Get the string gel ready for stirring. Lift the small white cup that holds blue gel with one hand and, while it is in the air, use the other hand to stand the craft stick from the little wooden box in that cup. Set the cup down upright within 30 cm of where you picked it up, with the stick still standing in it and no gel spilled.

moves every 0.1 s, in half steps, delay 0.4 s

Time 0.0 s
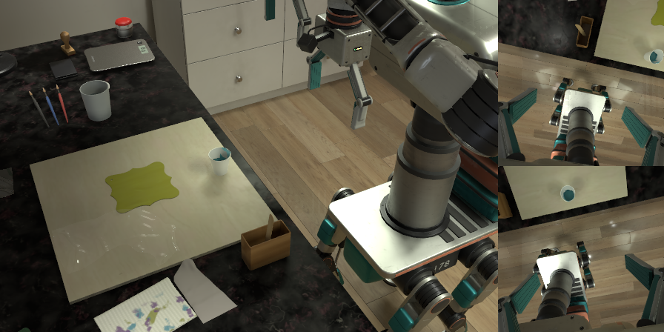C540 R523647551500600500456500590144e498607628 L544651479500600500456500590144e583606407

hold
R495510498498498501500 L494508492500494500500
R486524498497494504500 L481520480502486499500
R471550495492488506500 L463540461504470498500
R456576493489482510492 L445558443506456499484
R445596492485476514500 L435570432508444498500
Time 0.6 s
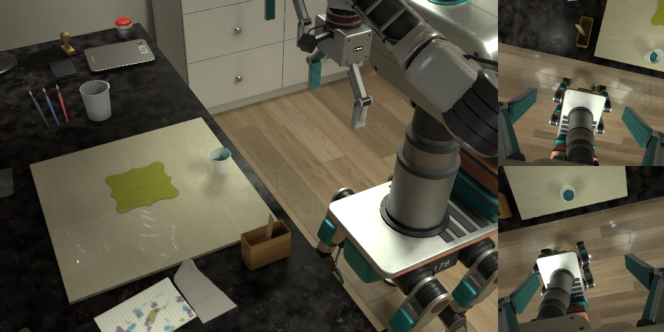C540 R523647551500600500456500590144e498607628 L543651479500600500455500590144e583606407

R439604490483474515485 L431576429508438498484
R438606488479472517500 L432576431508434498500
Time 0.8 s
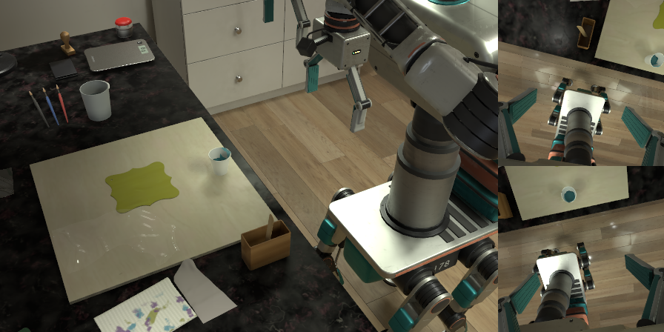C540 R521650551499600498454501589144e498609629 L541653476500600501450499586144e583608405

R440608487479472517493 L437574435508434498486
R439608485478472520500 L442570442508434498500
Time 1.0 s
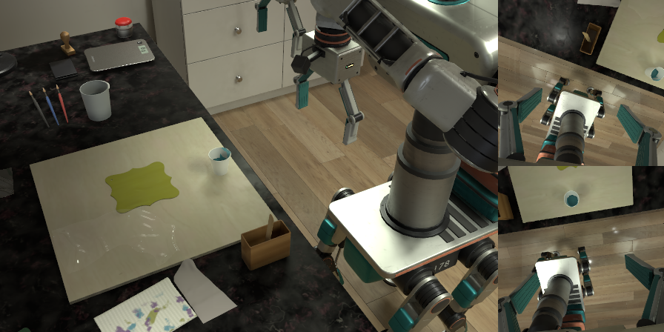C540 R516658550496600494448503585137e497614632 L536659471501600503437498578128e584613402

R439608485477472520494 L447566448508434498486e504566480
R438608484473470522500 L454562456508432498500e505566482
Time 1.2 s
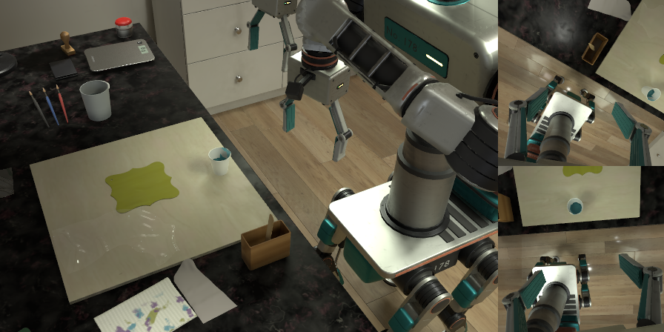C540 R511667549492599489441505581129e497621637 L530665465501600506424497564115e584619399

R440608483471468523493 L459558462508432498487
R440606478469466527500 L464552469508434498500
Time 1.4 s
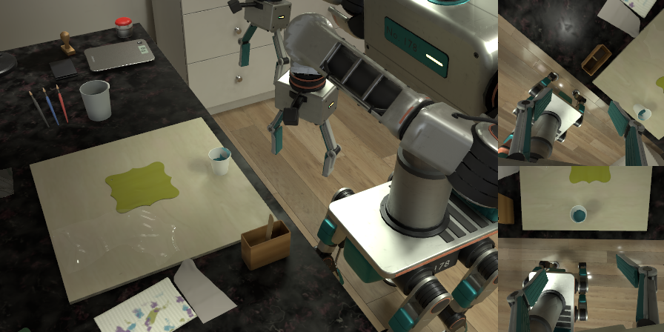C540 R506676548488598482434506575122e498627641 L525671459500600509412496548102e585624397

R441604476465466529494 L471548474508434498487
R446596473462466532500 L475544481508434498500
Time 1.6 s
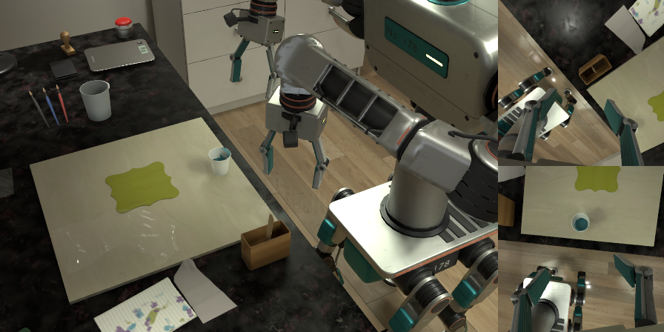C540 R501685547485595474428507569116e500634646 L521677455499599511405496530089e585630396

R454584474461468533493 L480542487508434498486
R466562477464472531500 L486536494508442498500
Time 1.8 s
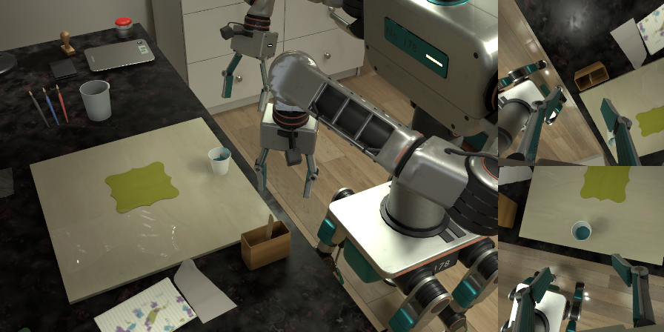C540 R496694545481592465421508561109e503640652 L517681453498599513401496511076e586634395

R479542479472478525500 L492526497505452497500
R488522486480486519500 L497516499504468498500
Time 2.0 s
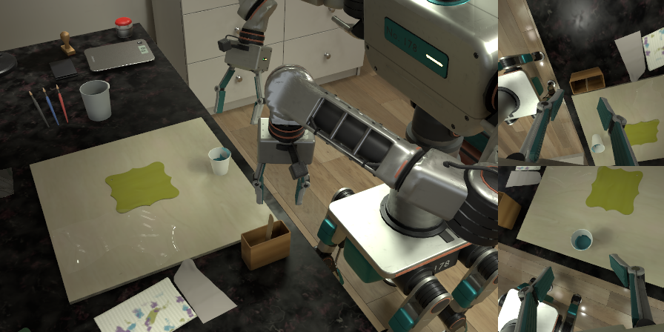C540 R491703542478586453415506552102e508646657 L515685451495599515400497491064e586638394

R494510492489492510500
R497504499
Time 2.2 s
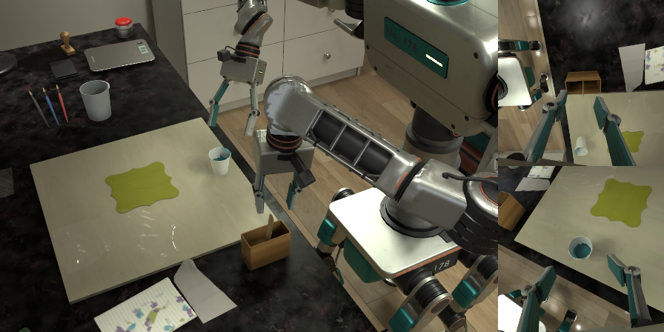C540 R488709540475578443410504544095e512649661 L514689450493598517404498473050e587642393

L500500500
hold
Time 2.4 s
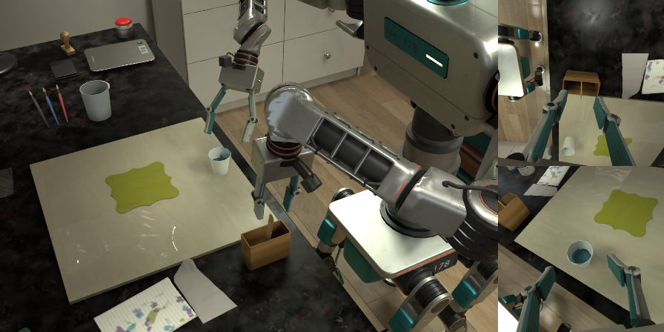C540 R487711539474573436408501538095e514651663 L513690450492598517408499462050e587644393

hold
R496510491 L499508503
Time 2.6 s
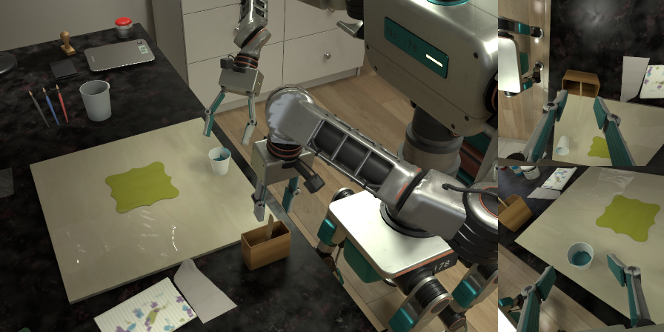C540 R486712539474571435407500537095e514651664 L513690450492598517409499460050e587645393

R493520481 L497518504
R487534469 L496534506502498499500
R483544461 L495546507
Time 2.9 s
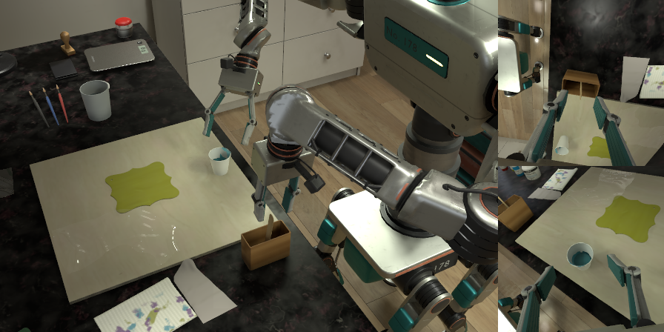C540 R486712539474571434407500537095e514651664 L513691450492598517409499460050e587645393

R481550453 L495552509502496499500e498540505
R483552453500502500487 L495554509502498499488
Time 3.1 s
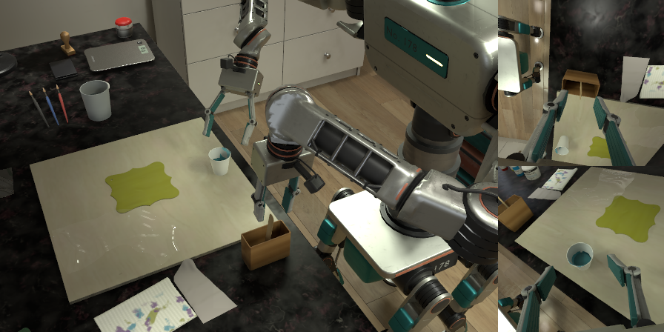C540 R486713538474571434407500537095e513652663 L513691450492598517409499460050e587645393

R485542461 L497544508
R488532472498502501471 L496534506500500500470
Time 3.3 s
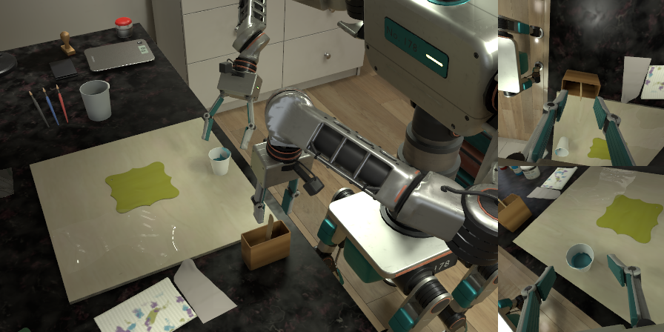C540 R485716535474571434407500537095e511654659 L513694450492598517409500459050e587647393

R492518484498500501500 L500520504
R497510490 L499510503
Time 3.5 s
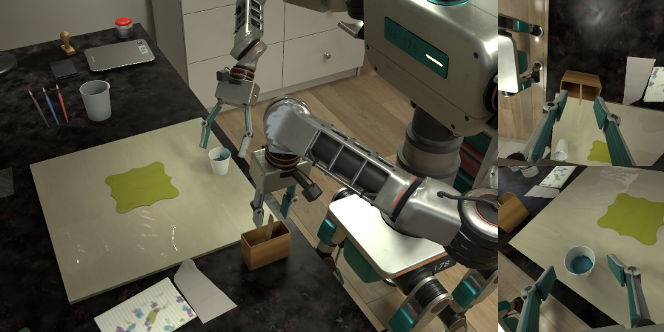C540 R483720531474571435407500537095e507657655 L513698451492598518409500458050e587651394

R497504495
L500502500
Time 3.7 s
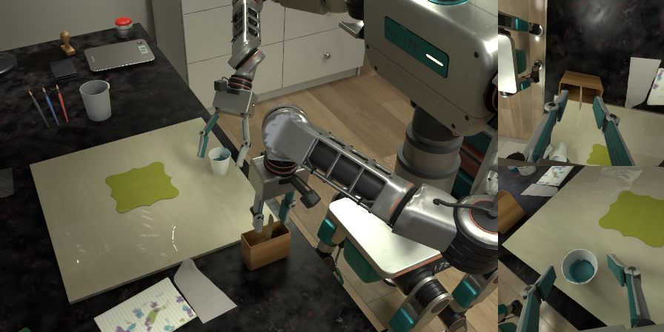C540 R482724528473571435407500538088e505659652 L512702452492598518409501458030e587653394

hold
R500500500500500500480 L500500500500500500480
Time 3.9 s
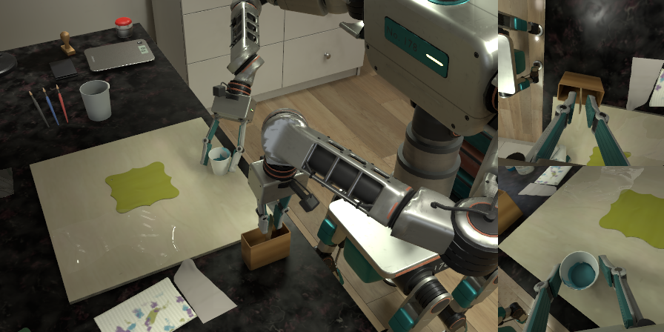C540 R481725527473570434407500538066e505660651 L512704452492598518409500458020e587653394

L500500500
hold
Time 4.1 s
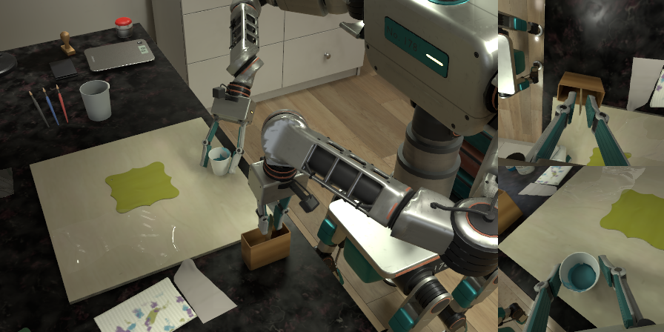C540 R481726526473570434407500537066e505660651 L512704452492598518409500458020e587654394

hold
hold
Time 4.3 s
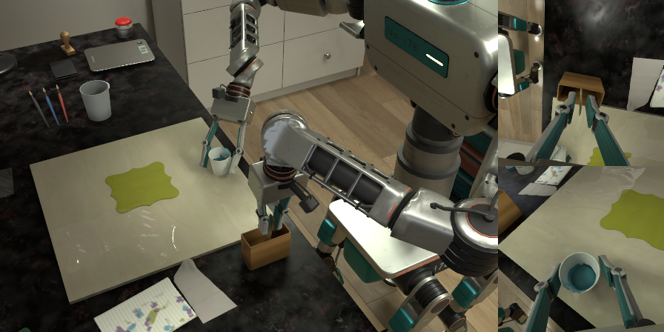C540 R481726526473570434407500538066e505660651 L512704452492598518409500458020e587654394

hold
L500498500
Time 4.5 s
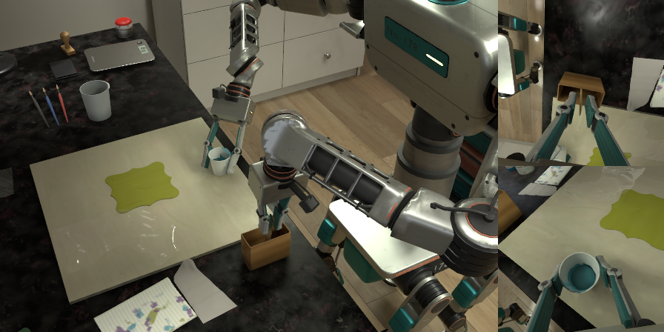C540 R481726526473570434407500538050e505660651 L512704452492598518409500458001e587654394

R500494500 L501480497
R500486500 L503456492
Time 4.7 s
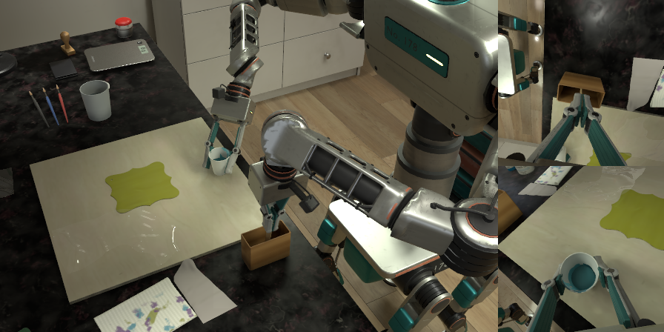C540 R481726526473570434407500538049e505660651 L512704452492598518409500458000e587654394

R500474500 L506418486
R500464500e496478502 L510390479
R501454497 L513370480497508504500
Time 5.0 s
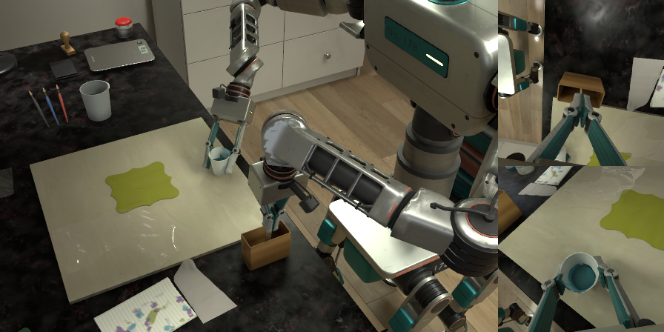C540 R481726526473571434407500538049e505660651 L512704452492598518409500458000e587653394

R501446493 L513364485497516508500
R505440487 L511362504493526512500
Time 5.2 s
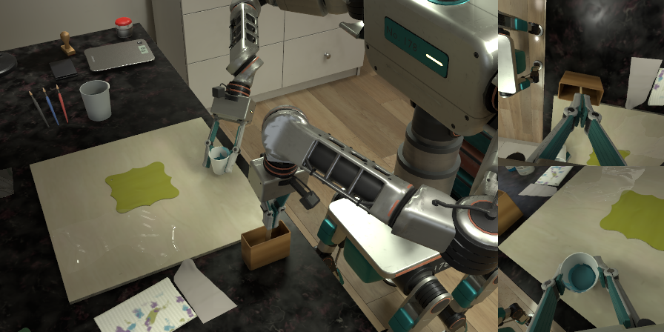C540 R481724526473570434407500538049e505659651 L513698451492598518409500458000e587650394

R505434479 L503366528492532515500
R507440470 L489388563490538516500
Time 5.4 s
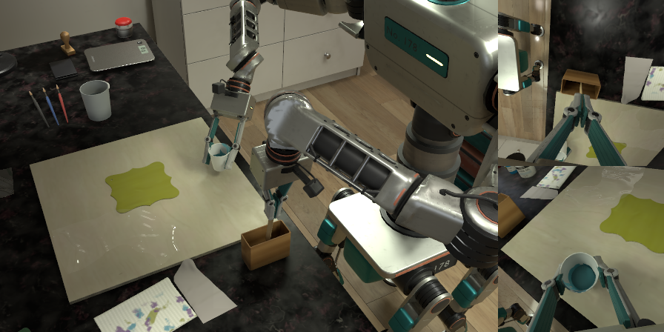C540 R481720526473570434407500538049e504657652 L513688449491598518409500459000e588644393

R507448465 L475414593491538518500e451448549
R508460462 L467452617491538518500e435470562
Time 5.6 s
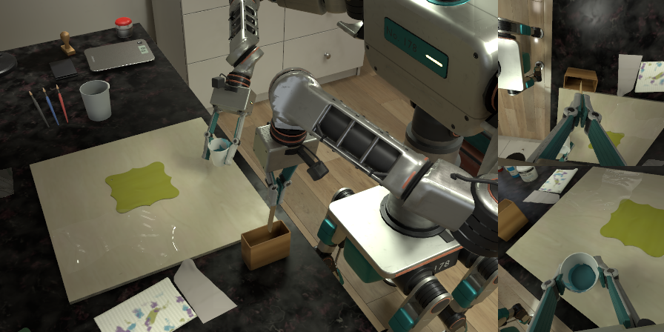C540 R481715525473570434407500538049e504655651 L514676449489598517406496465000e589636392

R507470465 L459478630490538521500e429484569
R507478470 L458498635490538521500e429492573
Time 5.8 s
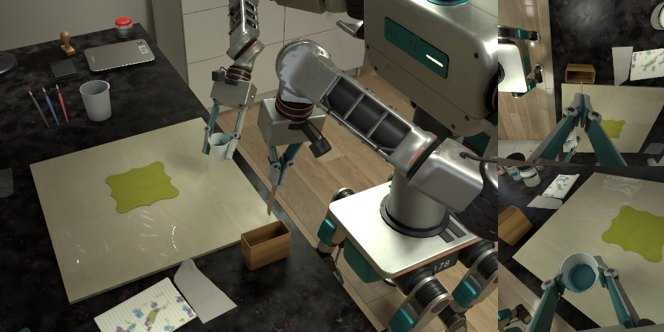C540 R482710523473570434407500538049e503654650 L514665453486598515404490475000e587629395

R504486476 L457506638492540520500e430496579
R502492486 L457508638492540520500e434500582
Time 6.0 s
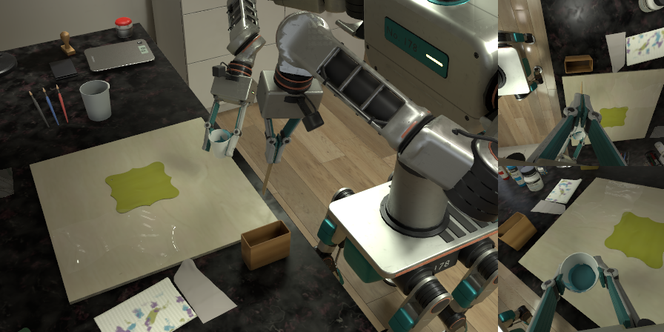C540 R483706520473571434407500538049e500653647 L512660462483597514402485486000e582626400

L455510638493540521500
L456510636493538521500
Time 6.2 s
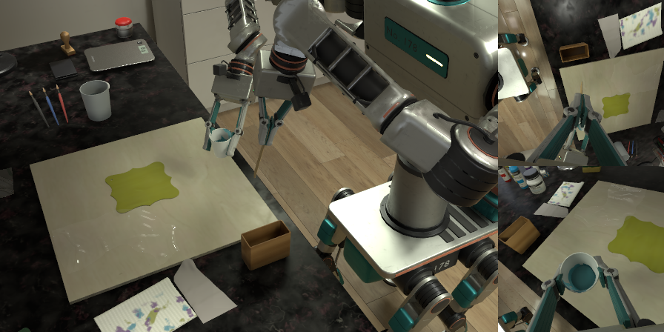C540 R483704517474571434407500537049e499652644 L508659473479597513402479498000e575624406

L458510630492536520500
L465508609493532517500
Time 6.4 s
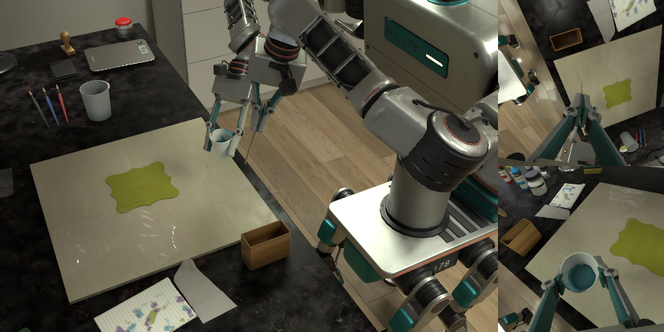C540 R484703516473571434407500538049e498652642 L504660485476596513404474510000e569624413

L472508583495524513500
L482504549498514510500
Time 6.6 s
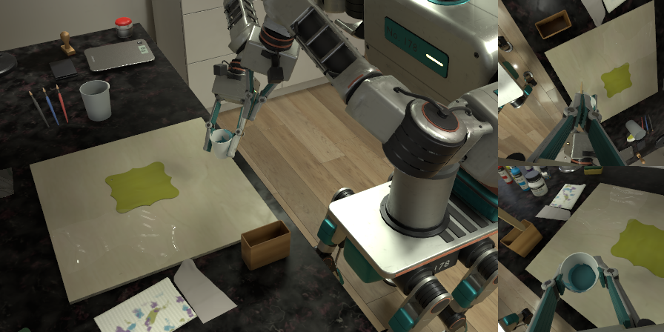C540 R484703515473571434407500538049e498652642 L500661496472595514407469522000e564624421

hold
hold
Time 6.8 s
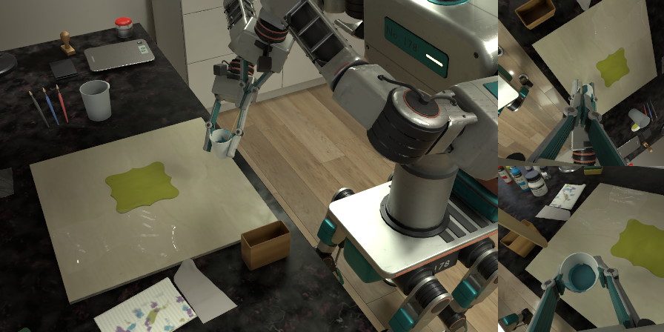C540 R484703515473570434407500538049e498652642 L497661506469594514411466532000e560623428

hold
hold
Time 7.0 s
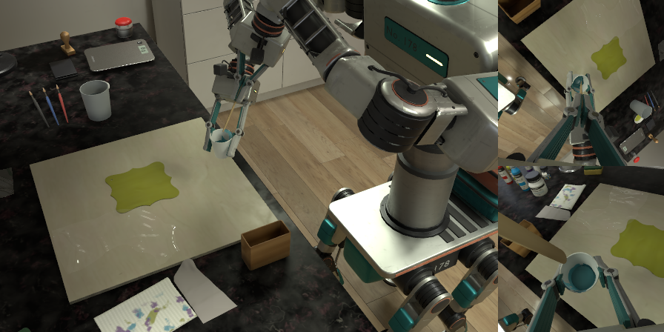C540 R484703515473570434407500538049e498652642 L495662512467593515414463537000e558623432

L500514500501502502500
L500530500502502504500
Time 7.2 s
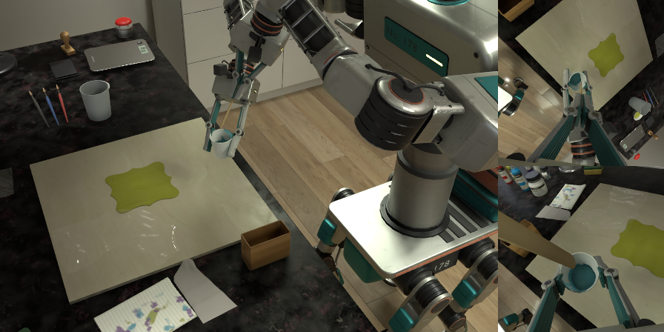C540 R484703515473570434407500538049e498652642 L495662513466593515415462537000e558623432

L500552500504500507500e497550481
L499566498504500509500
L502576499505500511500
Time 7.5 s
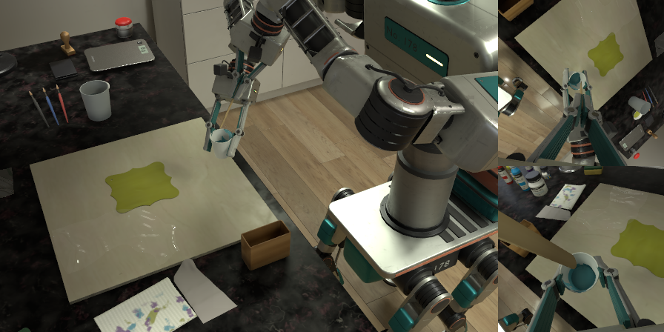C540 R484703515473570434407500538049e498652642 L495662513466593515415462537000e558623432

L504576498505500511500
L504564500504500509500
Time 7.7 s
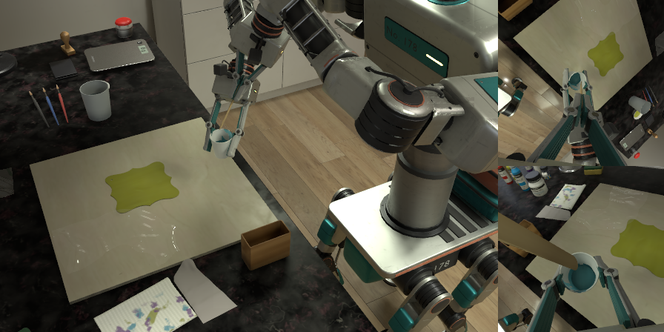C540 R484703515473570434407500538049e498652642 L495665513465592516416461538000e558626431

L504548498
L502530499
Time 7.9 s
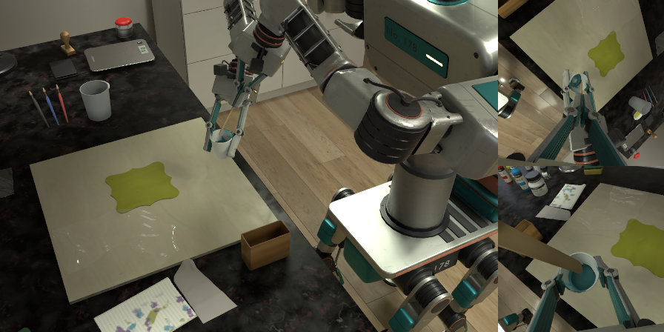C540 R484703515473570434407500538049e498652642 L495671513462591517417458537000e558632428

L502516499501500502534
L502508499
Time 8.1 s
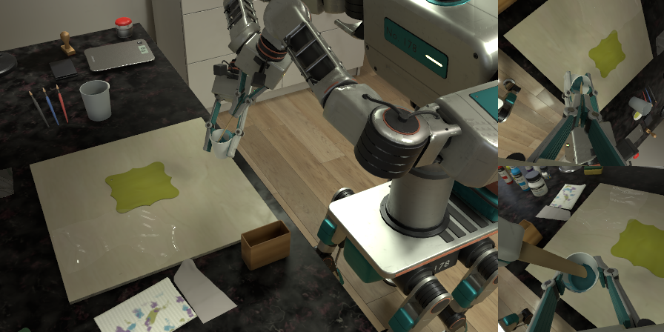C540 R484703515473570434407500538049e498652642 L495677513459589518418455536000e559637426

hold
hold
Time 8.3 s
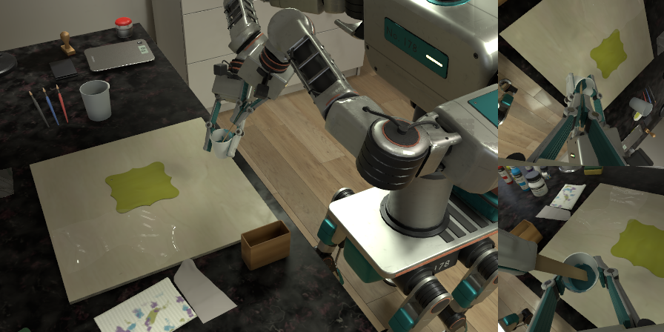C540 R484703515473570434407500538049e498652642 L495681512458588519419453536000e559639425

L502498499500500500508
L509484496
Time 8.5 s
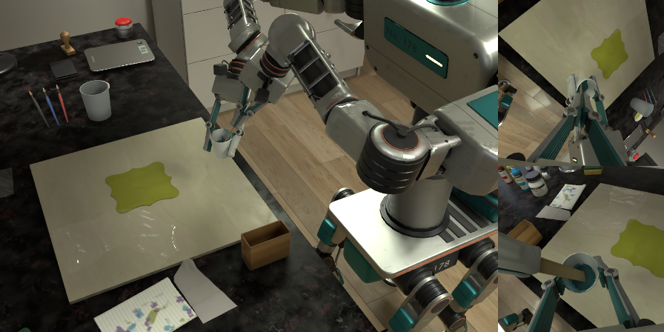C540 R484703515473570434407500538049e498652642 L495682513457588519419453536011e559640425

R501502502 L520466490500500500506
R499506512 L534438483e514468479
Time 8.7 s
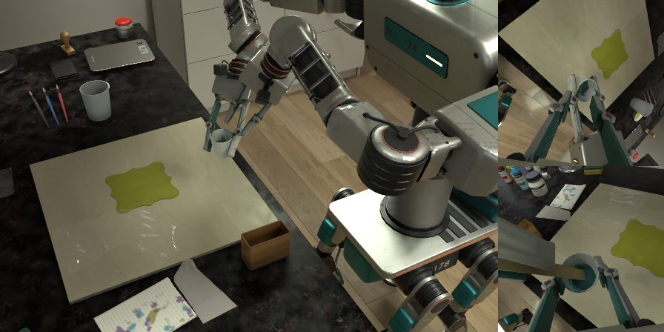C540 R484703515473570434407500538049e498652642 L496682512457588520419453536040e559640425

R496512524 L549420473500500500511
R493528539 L557416454
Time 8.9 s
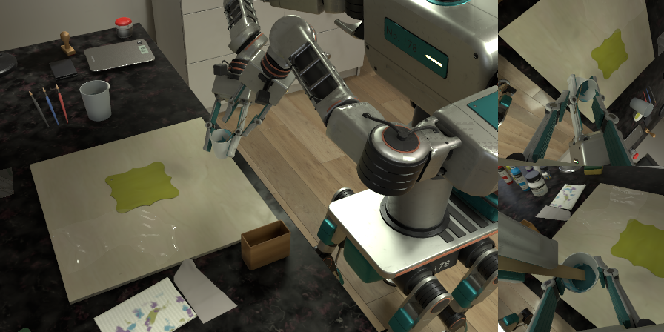C540 R484703515473570434407500538049e498652642 L496682512457588520419453536048e559640424

R491546549 L562430431500500500512
R491570549 L561452412
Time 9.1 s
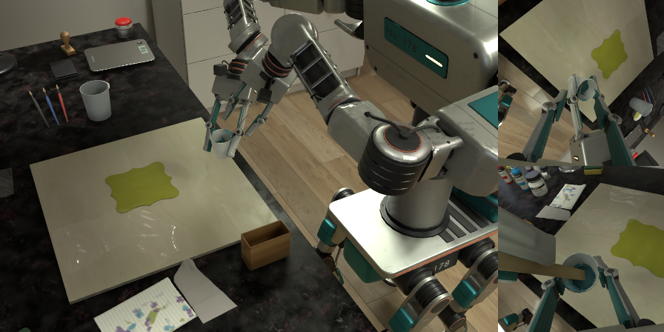C540 R484703515473570434407500538049e498652643 L497679511457588520419453536055e560637423

R491584540 L556470401499500498512
R495586525502500499500 L545484411
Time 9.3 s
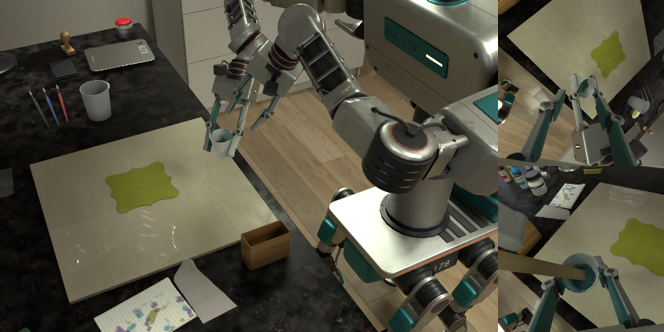C540 R483704518473570434407500538049e500652646 L502672509457588520420452536066e563633420

R497574513 L534490429e548506447
R500554504 L520496459e529508468
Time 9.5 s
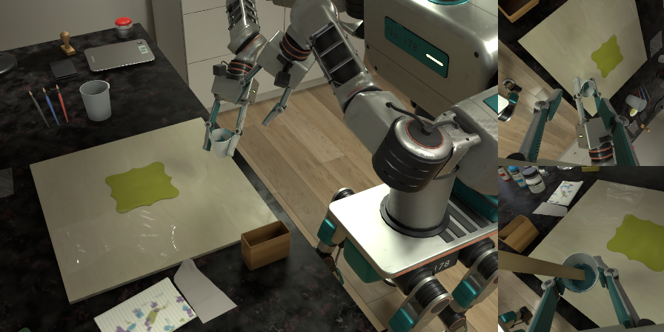C540 R483708522473570434407500537049e502654650 L507666503456588520420452536078e568631413

R501538502
R501522502
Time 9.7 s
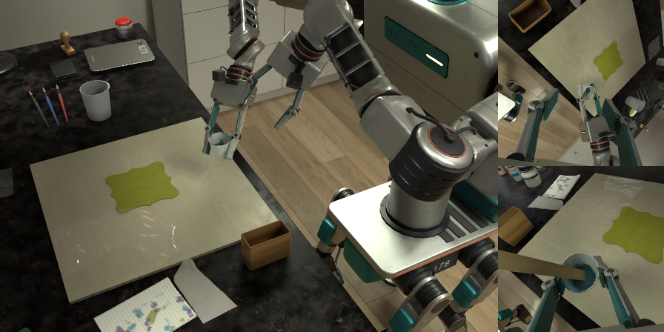C540 R482716525474570434407500538049e504656651 L512664495456588520420452536090e574630406

R498512501500500500523
hold
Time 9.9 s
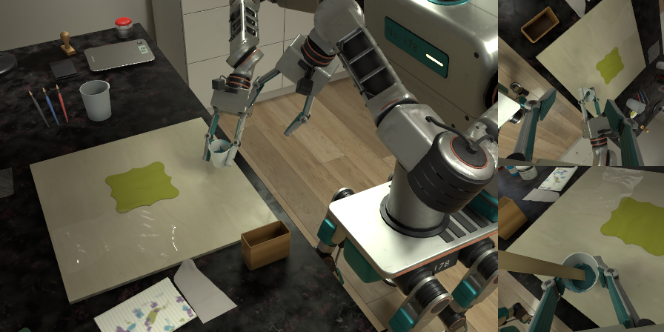C540 R482722526474571435407500537049e504659651 L514663489456588520420452536090e577631403

hold
hold
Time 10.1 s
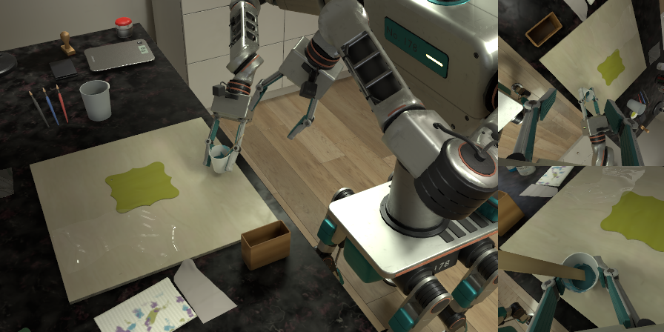C540 R482725526474571435407500537049e504660651 L515663488457588520420452536090e577631402

R502498504500500500508 L500500500
R507486514
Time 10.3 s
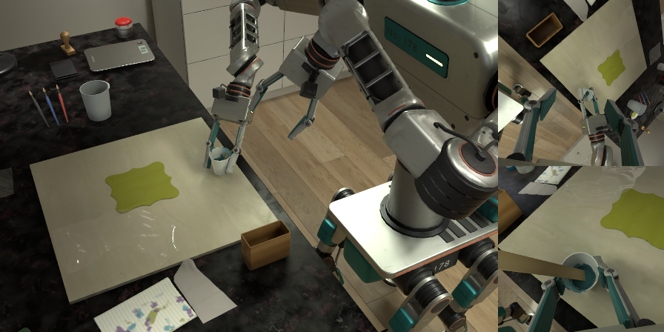C540 R482726526474571435407500537053e504660651 L515663488457588519420453536090e577631402

R512468530500500500503
R520442548
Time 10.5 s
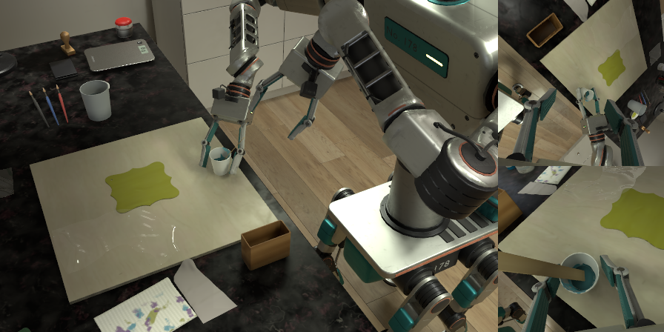C540 R481726526474571435407500537072e504660651 L515663488457588519419453536090e577631402

R525420564500500500509
R522404567
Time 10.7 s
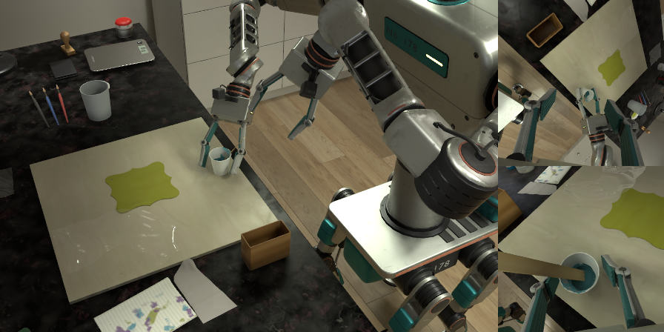C540 R482726526474571435407500537080e505659651 L515663488457588519419453536090e577631402

R514398564500500500508
R503406547
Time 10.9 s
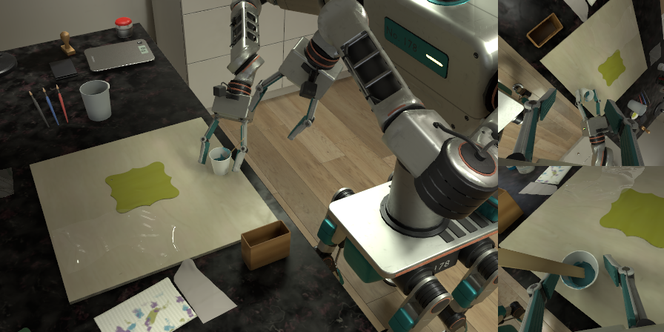C540 R483723529474571435407500537083e507657655 L515663488457588519419453536090e577631402

R496426533
R495454516
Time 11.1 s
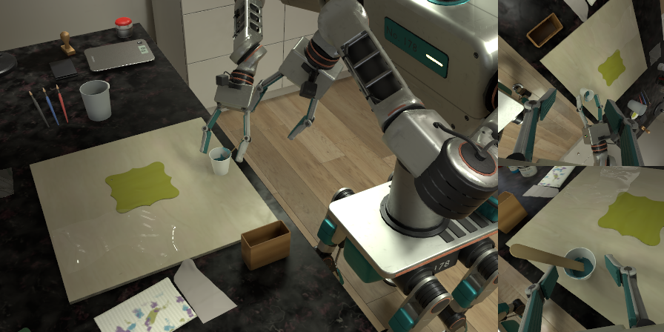C540 R485716535473571435407500538092e512652661 L515663488457588519419453536090e577631402

R496478506
hold
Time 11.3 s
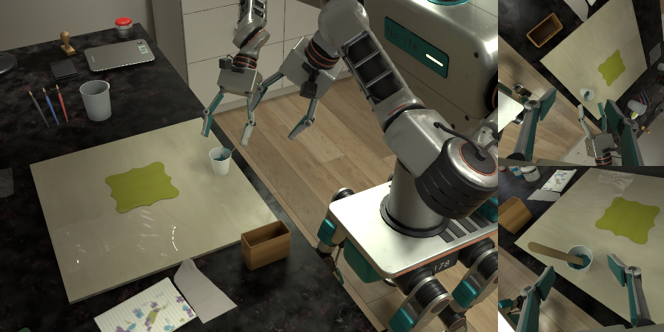C540 R486707540473571435407500538100e517649666 L515663488457588519419453536090e577631402

R498498501
hold
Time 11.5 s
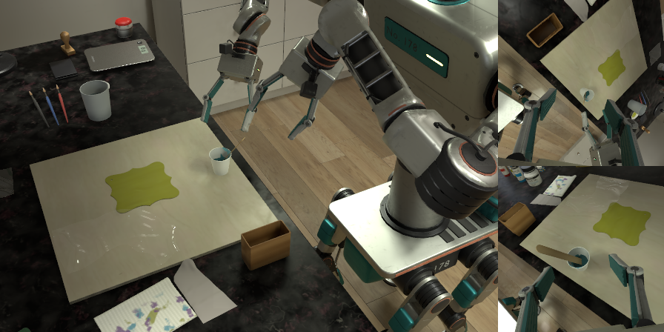C540 R486701543473571435407500538100e519647668 L515663488457588519419453536090e577631402

hold
hold
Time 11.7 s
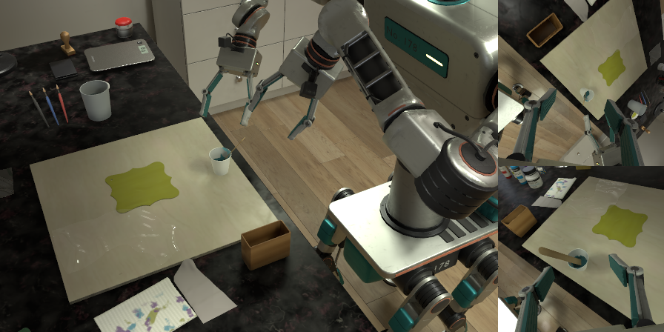C540 R485699543473571435407500538100e519647668 L515663488457588519419453536090e577631402

hold
hold
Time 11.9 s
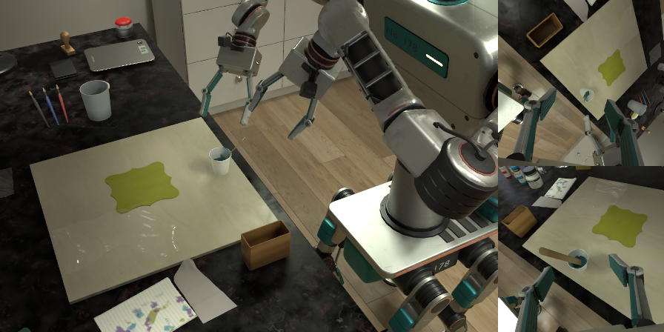C540 R485699543473571435407500538100e519647668 L515663488457588519419453536090e577631402

hold
hold
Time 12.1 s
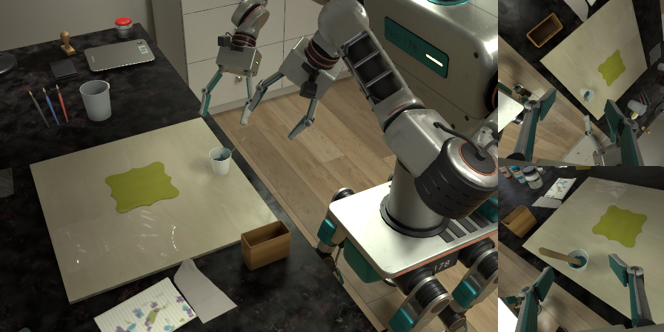C540 R485699543473571435407500538100e519647668 L515663488457588519419453536090e577631402

hold
hold
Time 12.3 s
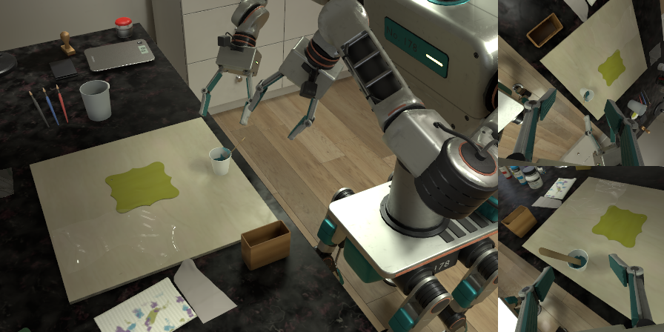C540 R485699543473571435407500538100e519647668 L515663488457588519419453536090e577631402

hold
hold
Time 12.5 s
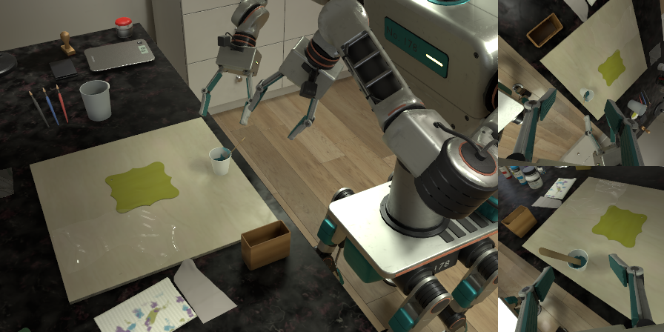C540 R485699543473571435407500538100e519647668 L515663488457588519419453536090e577631402

hold
hold
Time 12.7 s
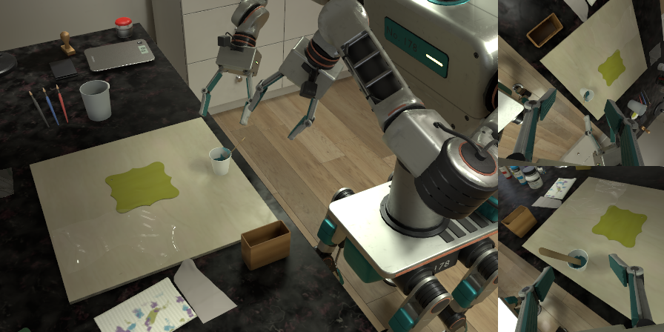C540 R485699543473571435407500538100e519647668 L515663488457588519419453536090e577631402

hold
hold
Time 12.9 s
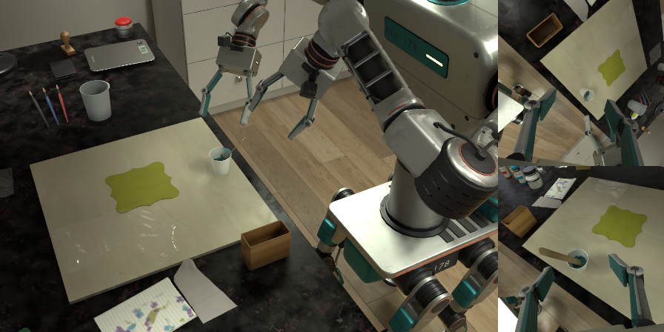C540 R485699543473571435407500538100e519647668 L515663488457588519419453536090e577631402

hold
hold
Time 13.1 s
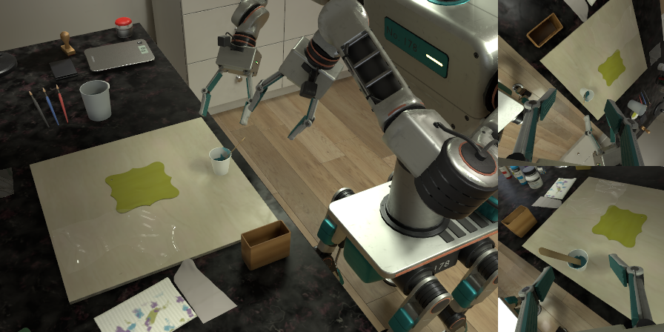C540 R485699543473571435407500538100e519647668 L515663488457588519419453536090e577631402

done
